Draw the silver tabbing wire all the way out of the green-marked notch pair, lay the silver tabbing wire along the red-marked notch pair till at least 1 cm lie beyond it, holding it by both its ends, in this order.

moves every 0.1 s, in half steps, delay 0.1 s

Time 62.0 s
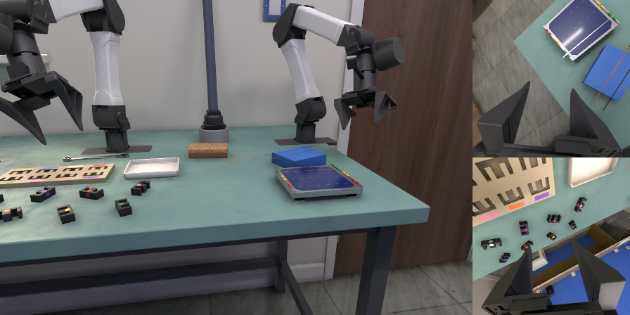C518 R413539402537586464593465511075 L574540432488586451423523559075

hold
R504500502498498501500 L499500498500504497500
R511502504498494504495 L496498498500512494495
R524502506497488505500 L495498497498526488500
R542500509496482508495 L493498495497540481495
R560498510493474511500 L488498495495556473500
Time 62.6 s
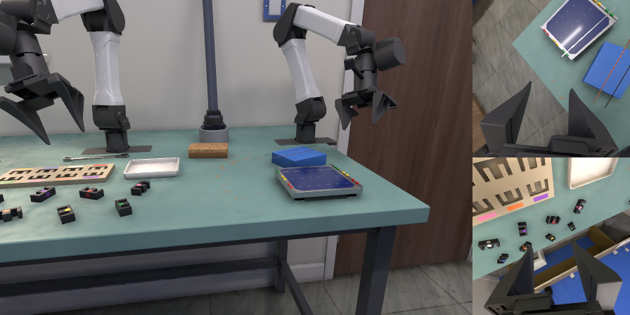C518 R415539403537586466593466514070 L573541432488587451428526565070

R576498512490468513495 L482498494496572467495
R590498511489462515500 L481500495493584461500
R602496506487460516495 L482502494491592458495
R606494502487458516500 L483504496489596459500
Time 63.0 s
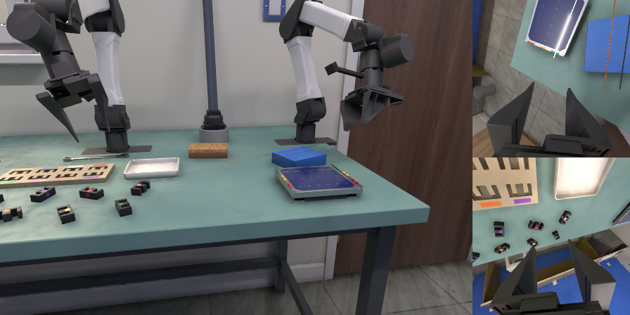C518 R429539405538588470590474536060 L570540431485588454471540587060

R605492501484456516495 L485504494489594459495
R607494499483456514500 L488506495489594459500
R609498503485456513495 L486506493487598459495
R610502504485456513500 L488510492486598462500
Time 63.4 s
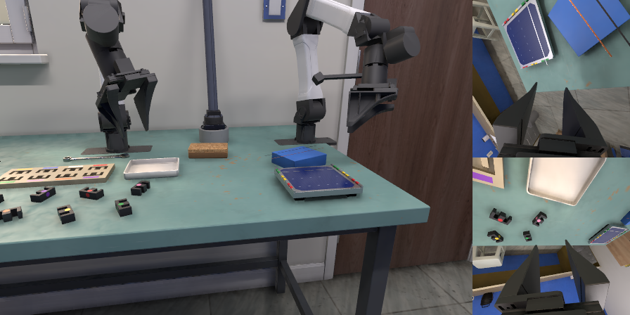C518 R452538408538589475574487566045 L567541430480589459549545575045

R612506506485456513495 L491512492486598462495
R610506507483454511500 L492512491486596462500
R610508504482454510495 L494512490485598463495
R612508506482454510500 L495518491485598466500
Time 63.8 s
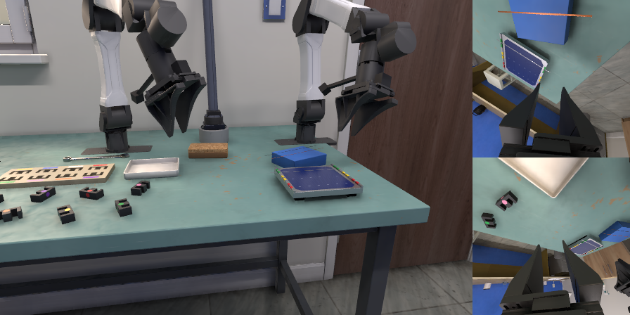C518 R473540411538590479551499586035 L565544428477590464593532521035

R614510506482454510495 L498526491485600466495
R612512506481456508500 L498526491483598467500
R610516504481456505500 L498526488481598469500
R606518502481456505500 L499524490481596471500
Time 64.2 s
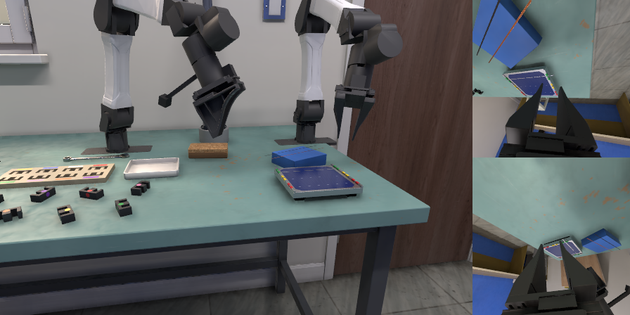C518 R491541414539590480526510596030 L564547427475592468592512461030

R601520502484458506500 L499518490481590471500
R592522501484464506500 L499514490481580474500
R579526501485470504500 L499512490482570479500
R561528501487474503500 L501508492485558482500
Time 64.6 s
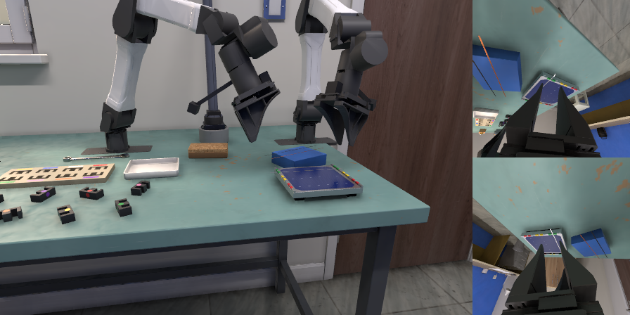C518 R512545415541589482497521598030 L563551424473593474547489413030

R548526499491478502500 L501502492487546485500
R539520496493484501500 L499500493489534491500
R533516496496488498500 L500500494492522494500
R523512499499492498500 L502500499493512495500
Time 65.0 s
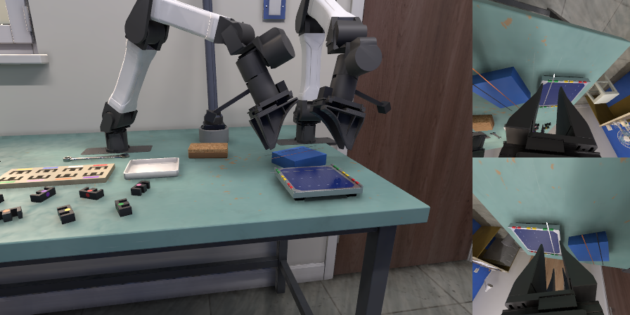C518 R519549416542589483486525596030 L564552423473593476521481404030

R518508500499494498500 L500496500495506497500
R514504501 L499496498
R511504501
hold
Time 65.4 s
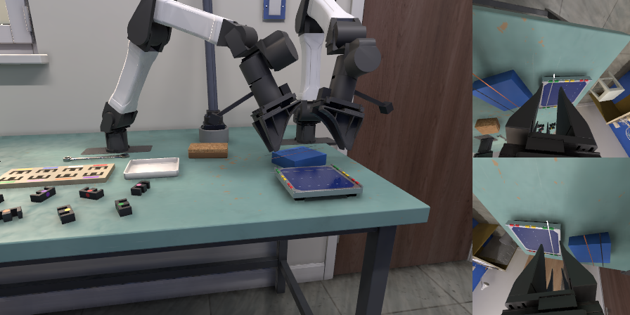C518 R520550416543589484483526595030 L564552423473593476517480404030

hold
R499522496503502500493 L495504491498500501492
R487538487505506503485 L490512485501500504485
R483554486507510505500 L488526479504500505500
R485558482508512504500 L487534475504498505500
R487558482507512502500 L494534477504496505500
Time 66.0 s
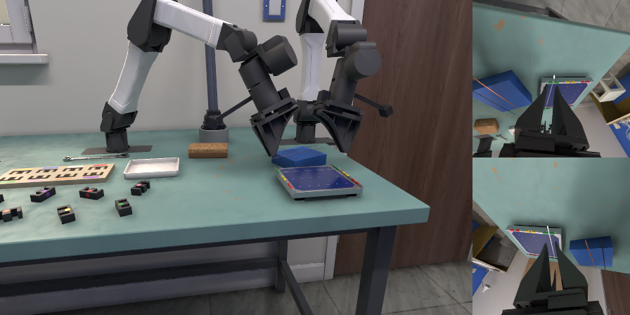C518 R518554413541590483487524596015 L562556422472593478517483403015

R490552485505512503500 L500532484505496506500
R495542491 L499526490
R499534496 L499518490
hold
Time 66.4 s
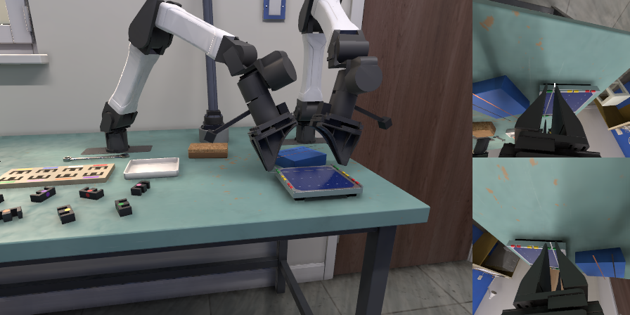C518 R517560411539590483492522597015 L562561421470594481519487403015

hold
hold
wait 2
R496522495 L500514497
R496526493 L500520494
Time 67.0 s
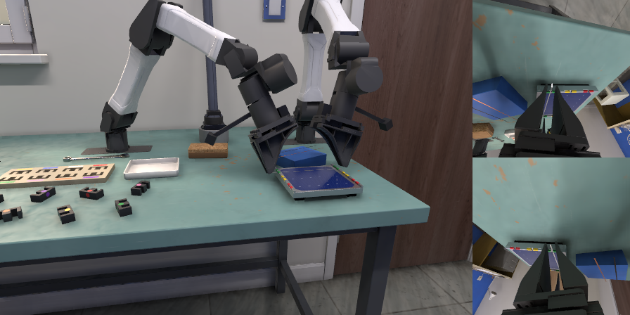C518 R518561411540590483492522597015 L562561419470593480519485403015

R496528493 L500522494
R498524494 L500518497
R496520495501502502500 L502514499
hold
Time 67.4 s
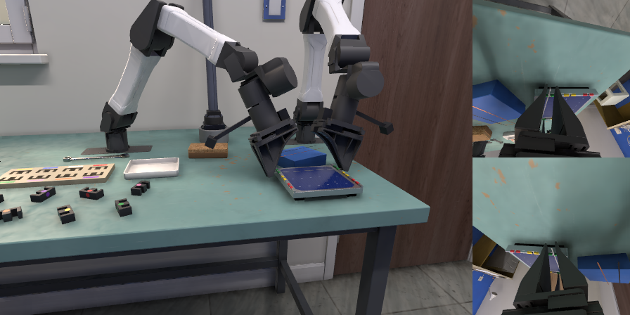C518 R518563410539590483492522597015 L563563418470593480520485403015

R497518497
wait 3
R497516497501500502500
R497516497500498503500
hold
R499518498
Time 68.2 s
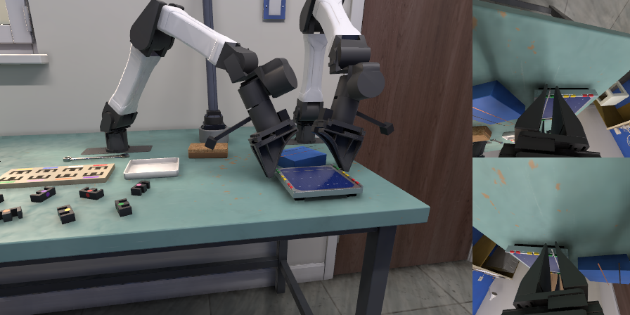C518 R518563410539590483492522597015 L563563418470593480520485403015

R499518498
hold
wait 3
R499516498498496501500
R497516497498494501500
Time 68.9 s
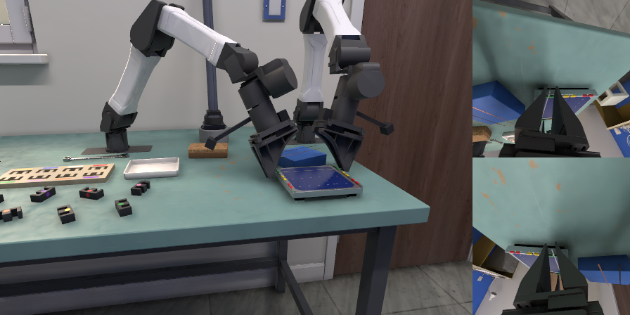C518 R518563410539590483492522597015 L563563418470593480520485403015

R496516495
R500512500500498503500
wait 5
L497508500503496503500
R499512498500498503485 L497508503503494503485
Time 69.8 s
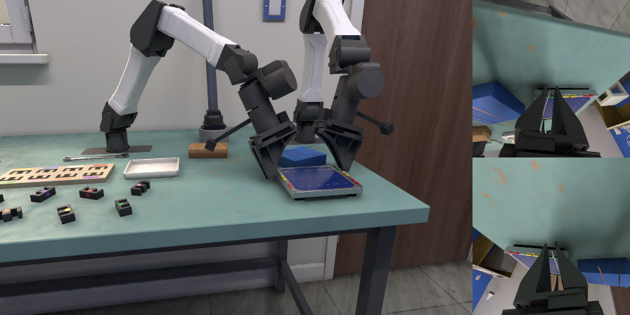C518 R518564410540590483490523597015 L563563418470593480520485403015

L498506501
hold
hold
R500506497500500500500 L497502497
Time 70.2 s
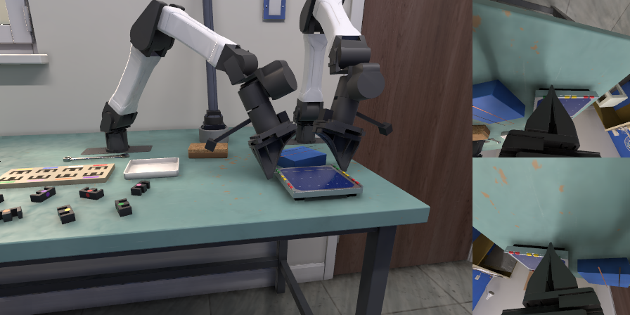C518 R518564410540590483489523597000 L563564419470593480522487403000

R506482495497500497500 L499490493496498501500
R512456493494498492500 L503474487490498501500
R504444489496500493500 L507460486492502496500
R497440487499500496500 L511452485496504493500
R499442474500500497500 L510450471501504492500
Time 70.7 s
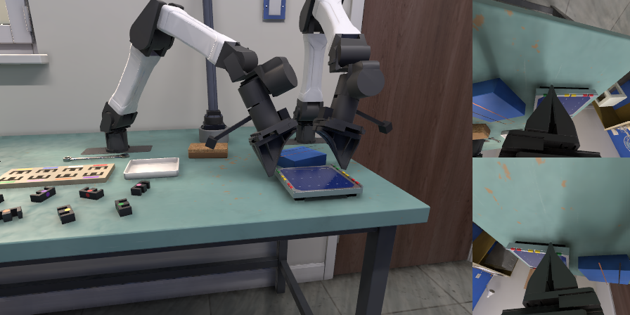C518 R518561409540590483489523597000 L563561419471594480521486403000

R500450456502502499500 L508456457502504490500
R499466436 L510472440502506490500
R499490428503502503500 L510488434505506491500
R499516433504502505500 L517502436505502493500
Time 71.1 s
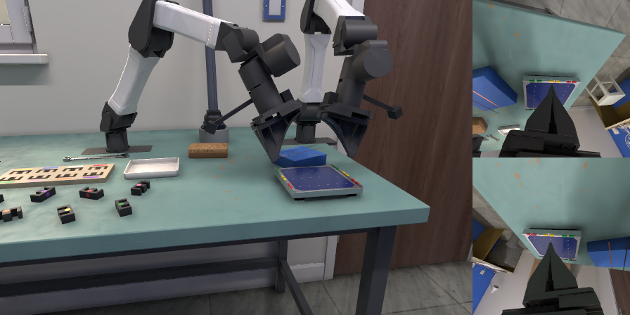C518 R519550400543588481491525597000 L564553409474595480518485403000

R498532444 L522510442503500495500
R495544463 L515522459502500496500
R495548475 L514532476
R494538484 L513536487500498497500
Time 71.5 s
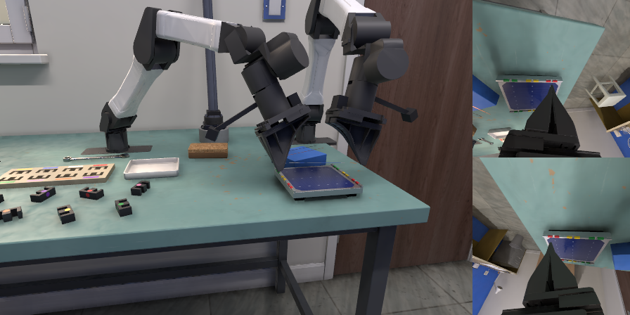C518 R520554391542589482492523597000 L566554400475595481517485403000

R494528487500502500500 L512534490
R494528492 L510530497
R492528499 L510528502503498497500
L508524504
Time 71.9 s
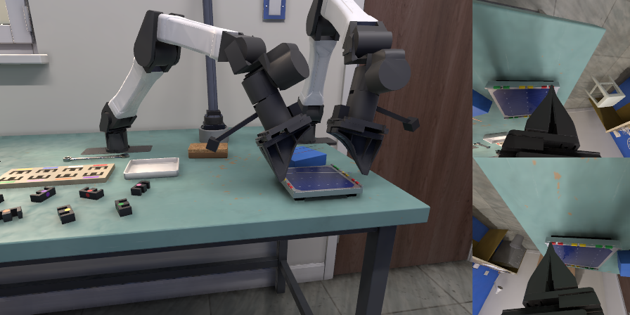C518 R521558389542589481493524597000 L566558398475595480518484403000

hold
hold
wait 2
R493520501504506502500 L508518504
R493526501506510500500 L509520505
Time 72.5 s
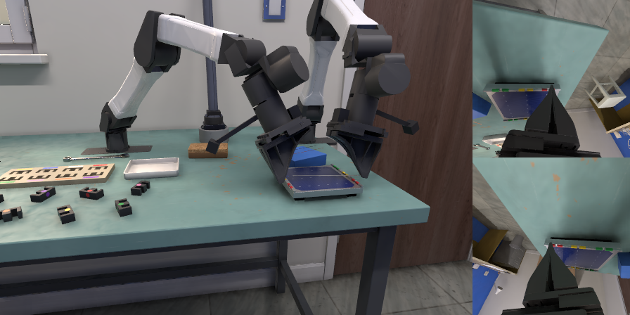C518 R521558389543589481493524597000 L566559398475595480518485403000

R493530501 L509522505
R492528499 L509522505
R492526499 L509520505
R490524498
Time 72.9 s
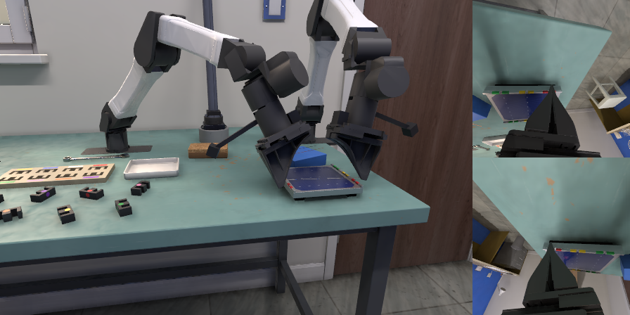C518 R521561389543588481496523597000 L566561398475595481518485403000

L508516504
hold
hold
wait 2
R492516499505506503500 L508512506504494499500
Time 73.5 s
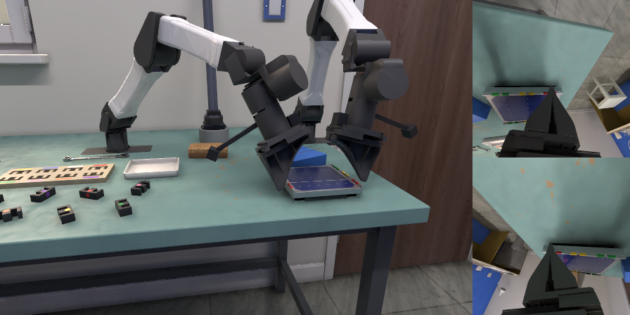C518 R521562389543588481496523597000 L566561398475595481518485403000

R490516501505508503500 L508514509504490499500
R492516499 L508514509504490499500
R492516499 L509512508
R492516499
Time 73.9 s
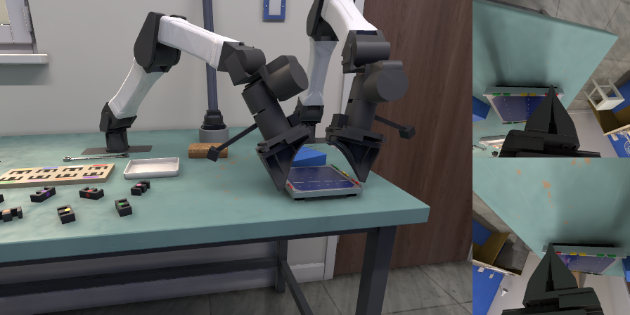C518 R521562390543588481498522598000 L566562399475595481521486403000

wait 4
R492522499 L509510505
R490528501 L509514505
R490532501 L509514505
R489534499 L510512502
hold
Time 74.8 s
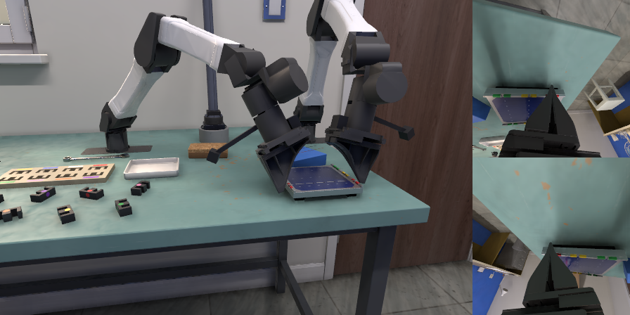C518 R521564389543588481498522598000 L566563399475595481521486403000

hold
L509512505
hold
hold
hold
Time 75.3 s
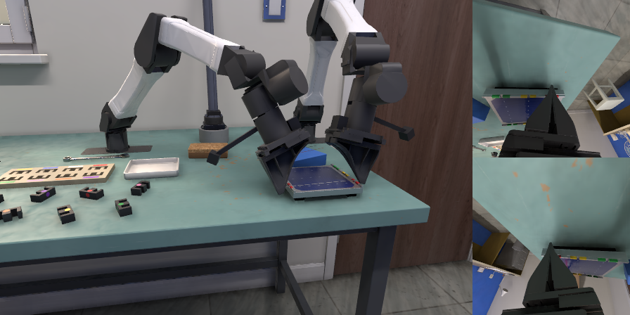C518 R521564389543588481498522598000 L566563399475595481521486403000

L508512504503498497500
L510516502502502496500
L510518502
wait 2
L509516505
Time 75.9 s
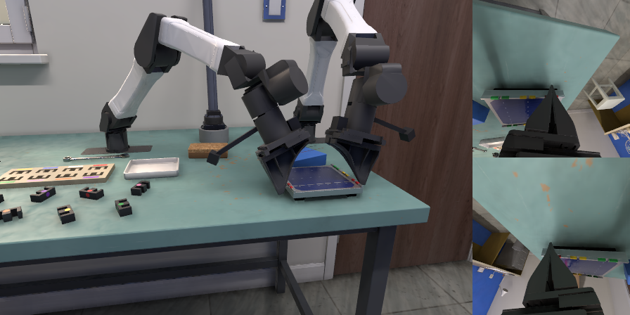C518 R521564389543588481498522598000 L566564399475595480520485403000

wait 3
R493514501503502503513 L505510503503498497500
R494506502501500502521 L503504503502498499513
hold
R493506501 L505504503
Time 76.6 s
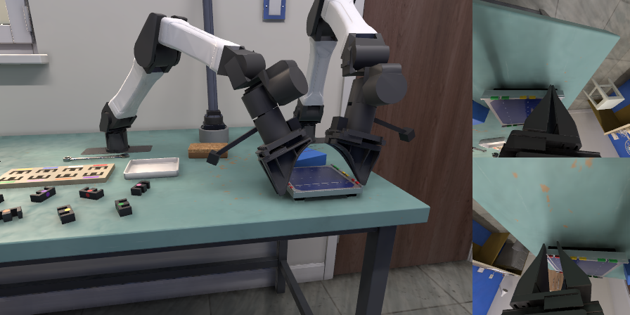C518 R521564390543588481498522598021 L566564399475595480520485403011

hold
R496500498501500502506 L505504503502500499508
R487492500
R478480502501498502506 L503502503502500499506
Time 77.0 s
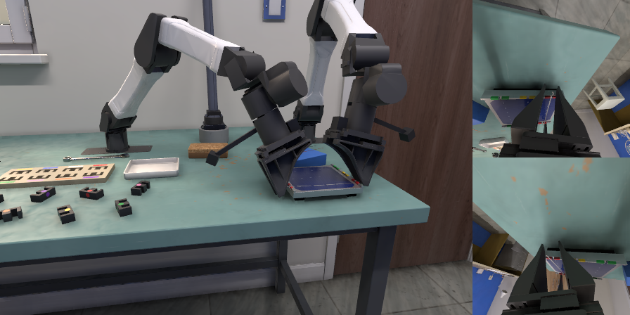C518 R520565390542589482498521598027 L566564399475595480520485403021

R470462504 L509492505
R462446514501496502506 L518478509500500500506
R467418517498496501500 L523460512498500501500
R471398519496494498506 L529440512494500502506
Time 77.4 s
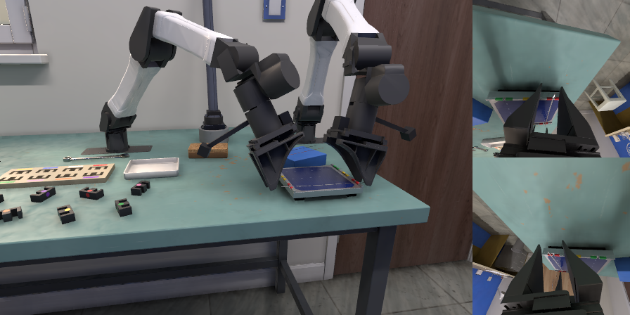C518 R515558391541590483496521598039 L568563401475595482520487403033

R474396519496492498500 L528418515493500504500
R481404524496492498500 L527406519491502505506
R483424517497494500500 L521406522494502505500
R488442510497496500500 L518414524
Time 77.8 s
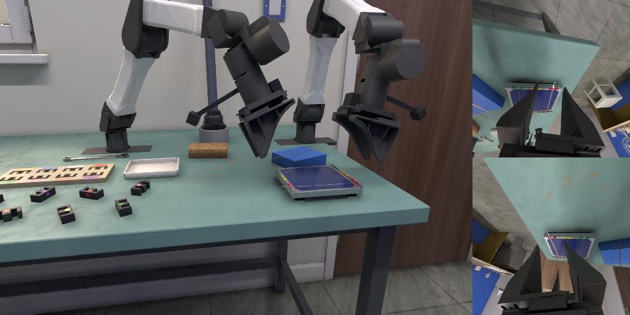C518 R510544395540590483492522597045 L574549405473594480520485403045

R495460507496498498500 L511432519495502504500
L507450515
R500474503 L504466507
L501476502497500503500
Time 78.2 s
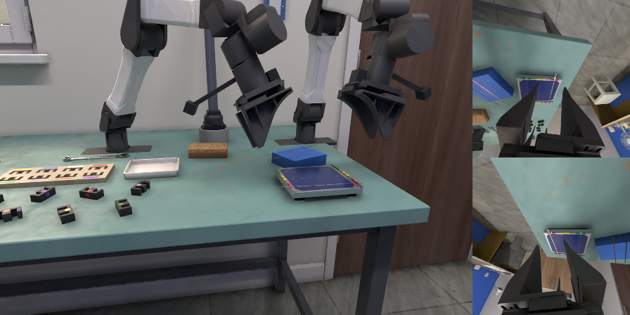C518 R509541395540590483492522597045 L575541408472594480520485403045

L500482500
hold
R501480502496498498477 L499488498496500501478
R509496498497500500500 L495504497498500501500
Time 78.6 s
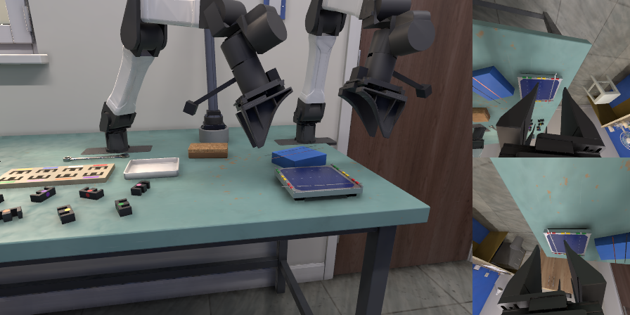C518 R509541395540590483492522597045 L575540409471594480520486403038

R520514493499502498470 L491522492500500500476
R532530489 L482538484
R541546484 L469552479
R546558483 L463564474
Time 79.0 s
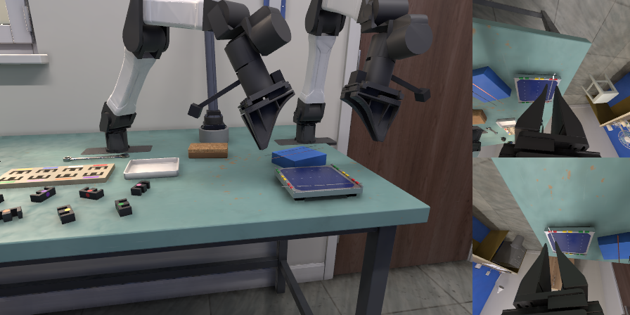C518 R514544394541589482493523597015 L572545405471593479520484403014

R546560483 L465568474
R543556482 L471564475503498500500
R534548482 L476556478
R520548483500502500500 L483550483501500502500
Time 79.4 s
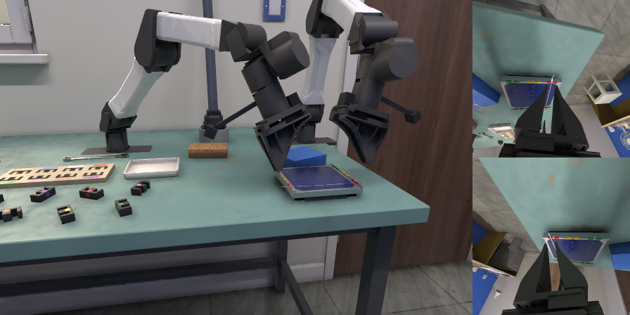C518 R520553392540590483492522597015 L567554401470593479520485403014

R506550485501502502500 L485544489
R504542492 L492536496
R502532493 L493528498
hold
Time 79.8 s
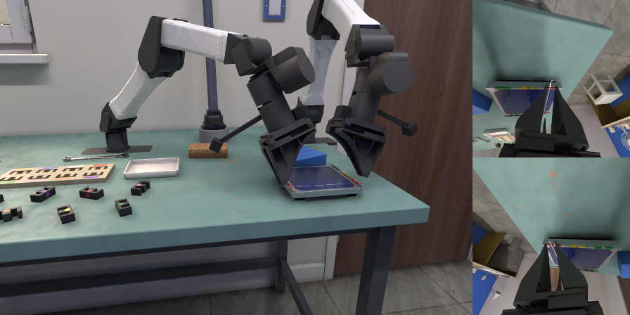C518 R522559390540590483492522597015 L565559399470593479520484403014

L497516500
hold
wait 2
R496530495 L497524500
R496536493 L497534500
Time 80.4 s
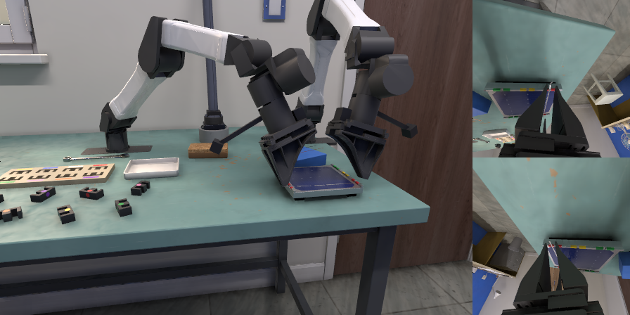C518 R522559390540590483492522597015 L565560398470593479520484403014

R495538491 L497538500
R496532493 L497532500
L497524500
R496522495
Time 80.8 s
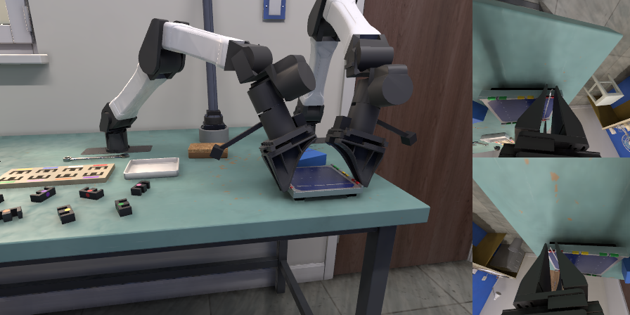C518 R522562389540590483493522597015 L565564398470593479520484403014

hold
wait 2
R495522497501498504500 L497512500500502500500
R493522495501494504485 L496512498500506500485
hold
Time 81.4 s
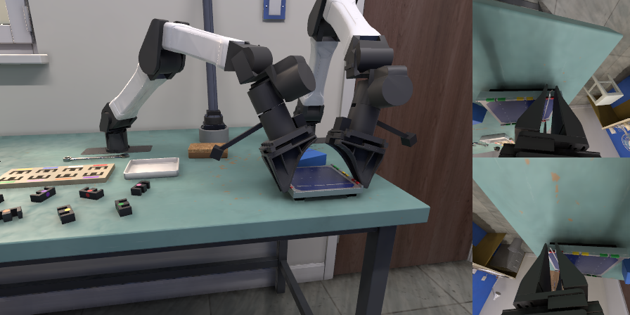C518 R522562389540590483492522597015 L565564397470593478520484403014

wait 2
R496514498 L497506500500502500500
R499488496497500500500 L496488495496502498500
R500460494493500495500 L498470491492502499500
R491452495496502498500 L505454496495502494500
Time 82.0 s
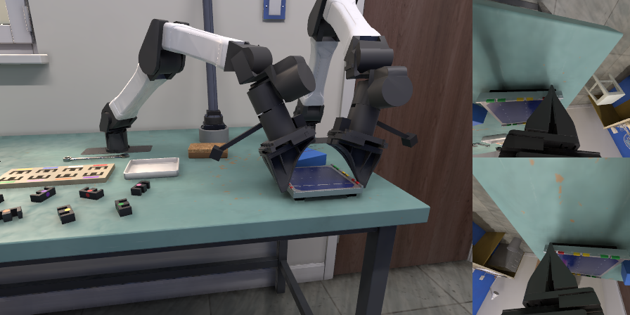C518 R522562388540590483491523597000 L565564397470593478518483403000

R482452500498504501500 L511444501501502489500
R485460510500504506500 L514442498501500486500
R490468516501504507500 L516450497500496487500
R490468506498504504500 L516478500499496490500
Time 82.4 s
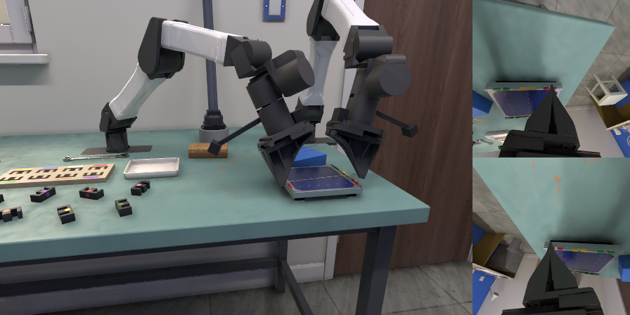C518 R521559390538591484490522597000 L565558398472594481517485403000

R493476501496504501500 L514502501502496493500
R491494502497502500500 L508516501500498494500
R490506501 L504526502
R494504505498500501500 L507530505502500496500
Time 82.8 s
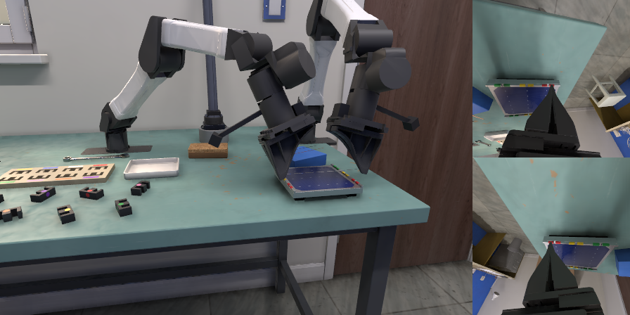C518 R521557390539591483491522597000 L565558397474595480517484403000

R494496500 L509524505
R493492498
L507516502
hold
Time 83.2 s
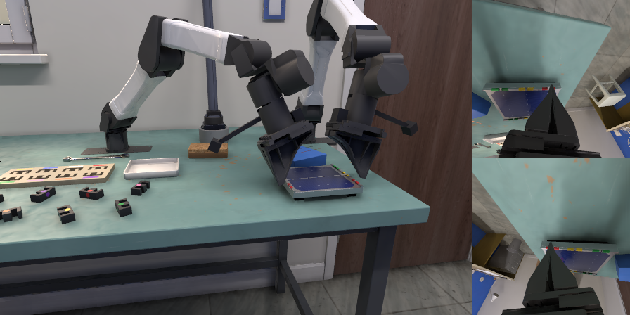C518 R521559391538591483491522597000 L565560398474595480517484403000

hold
hold
R493492495496496501500 L508522504
R494496492494492502500 L508528504
R495498494 L507528505
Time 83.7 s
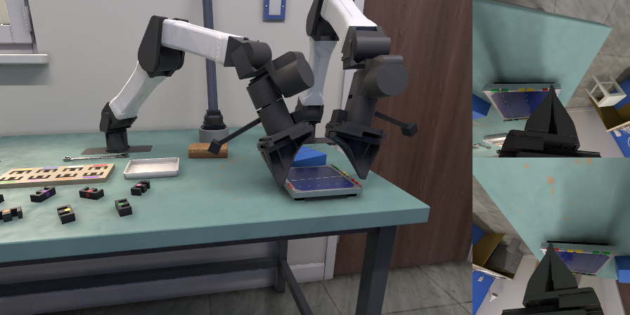C518 R521561390538591483488523597000 L565561398474595480517484403000

R495496494496496501500 L507522502
L510518502
R493494495
hold
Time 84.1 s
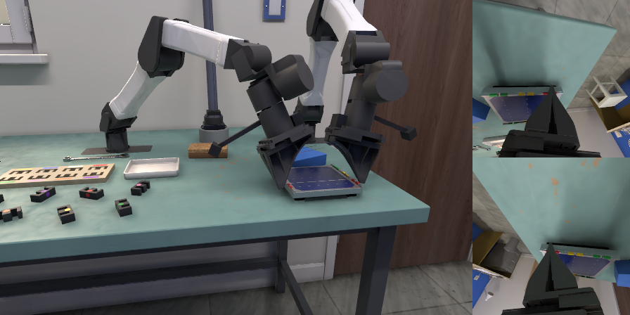C518 R521561390538591483487523596000 L565562398474595480517484403000

L507514502
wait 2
R495490494497498500500 L508514501500502494500
R494490492496496501500 L509514498500506494500
R494490492 L510514499500506494500
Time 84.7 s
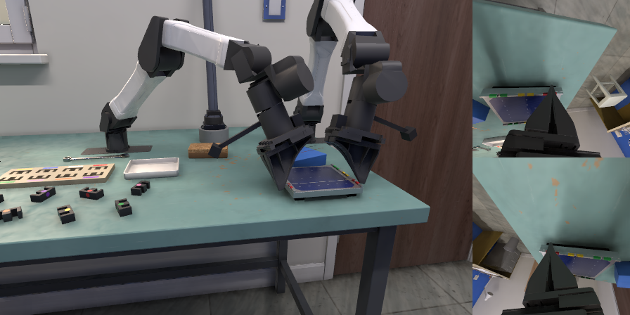C518 R521562390538591483485524596000 L566563398474595480515484403000

R494492492
hold
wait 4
R495496491496498501500 L507514502505494496500
R494500490496496501500 L508516504506488498500
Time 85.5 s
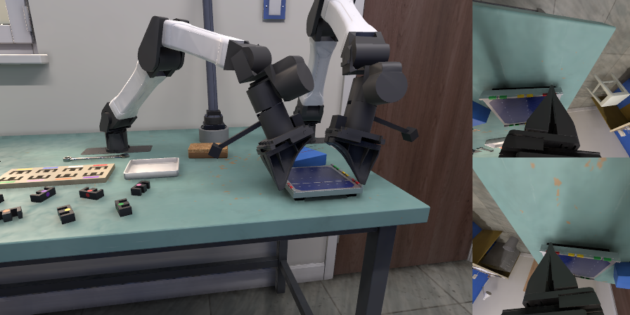C518 R521562390538591483485524596000 L565563397474595480514483402000

R494502490496496501500 L508516501
R494502492
R492500494 L510512499
L509510498
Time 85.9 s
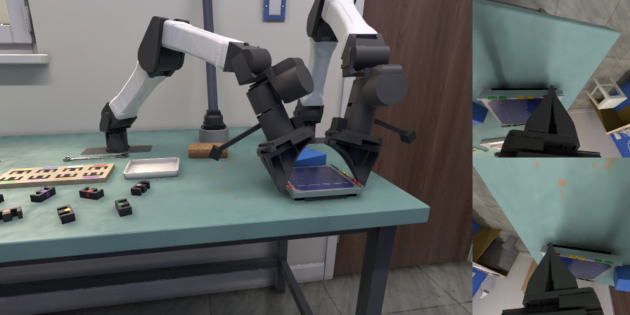C518 R521563389539591483482526595000 L566564398475595481518485403000

hold
L509508498
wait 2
R499492496499500498500 L504502499500498497513
R504488499499500498513 L502498499500500500521
L504498499
hold
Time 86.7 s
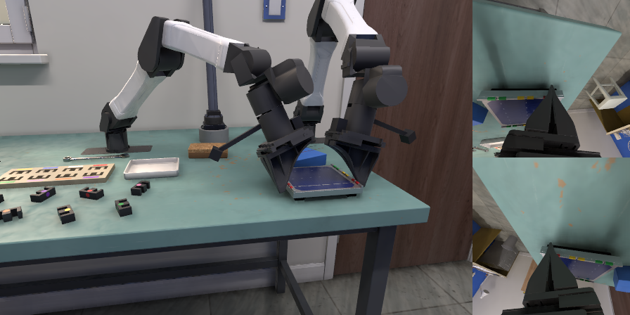C518 R522563390539591483482525595003 L565564398474595481518485403000

hold
R503490497499500498508 L501496502500500500506
L507486502498500501500
R499490496499500498506 L514474507498500501506
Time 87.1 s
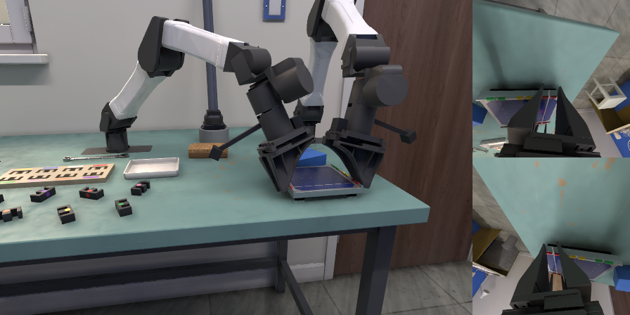C518 R522562389539590483482526595021 L566564397474595480518485403027

R490484501502502499500 L520456512497500503500
R480474504502504499506 L526438515495500504506
R471458509502506499500 L527418517493500504500
R465438511503508497506 L525406521491500505506
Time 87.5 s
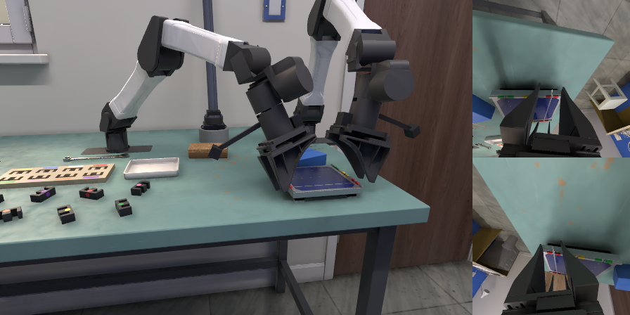C518 R520561390539591483483525595033 L570559401473595481519486403039

R466410510499510496500 L521406525
R466394510498510494506 L516414526495500504500
R466396515499510496500 L511432519497500505500
R470410517500510497500 L506450513
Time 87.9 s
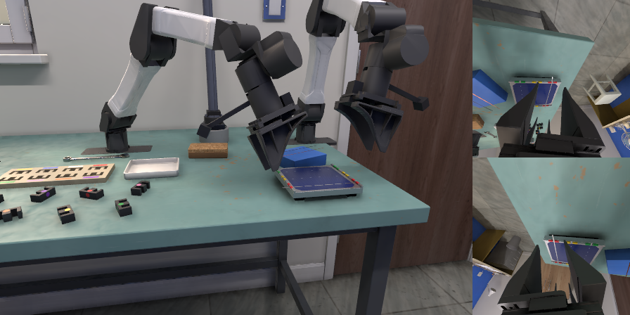C518 R514547392539590481488525596045 L574544406472594479519484403045

R481426518 L504466507
R490442516
R495458509
hold
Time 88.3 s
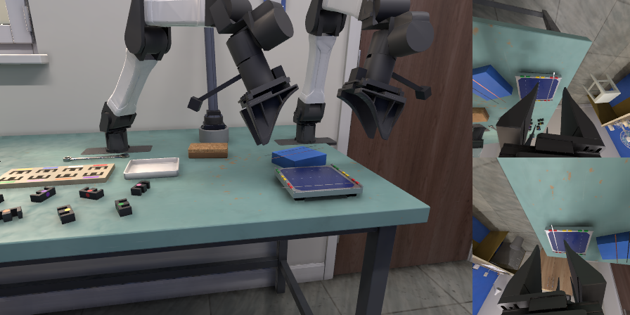C518 R511539395538591482491523597045 L574541407471593480520485403045

R501472504
hold
hold
hold
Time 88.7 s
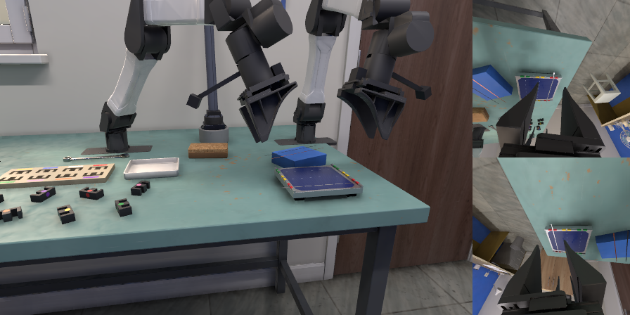C518 R511538395538591482491523597045 L574541407471593480520485403045

hold
hold
hold
hold
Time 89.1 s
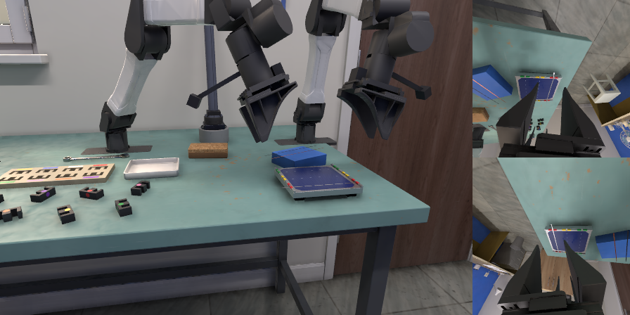C518 R511538395538591482491523597045 L574541407471593480520485403045

done
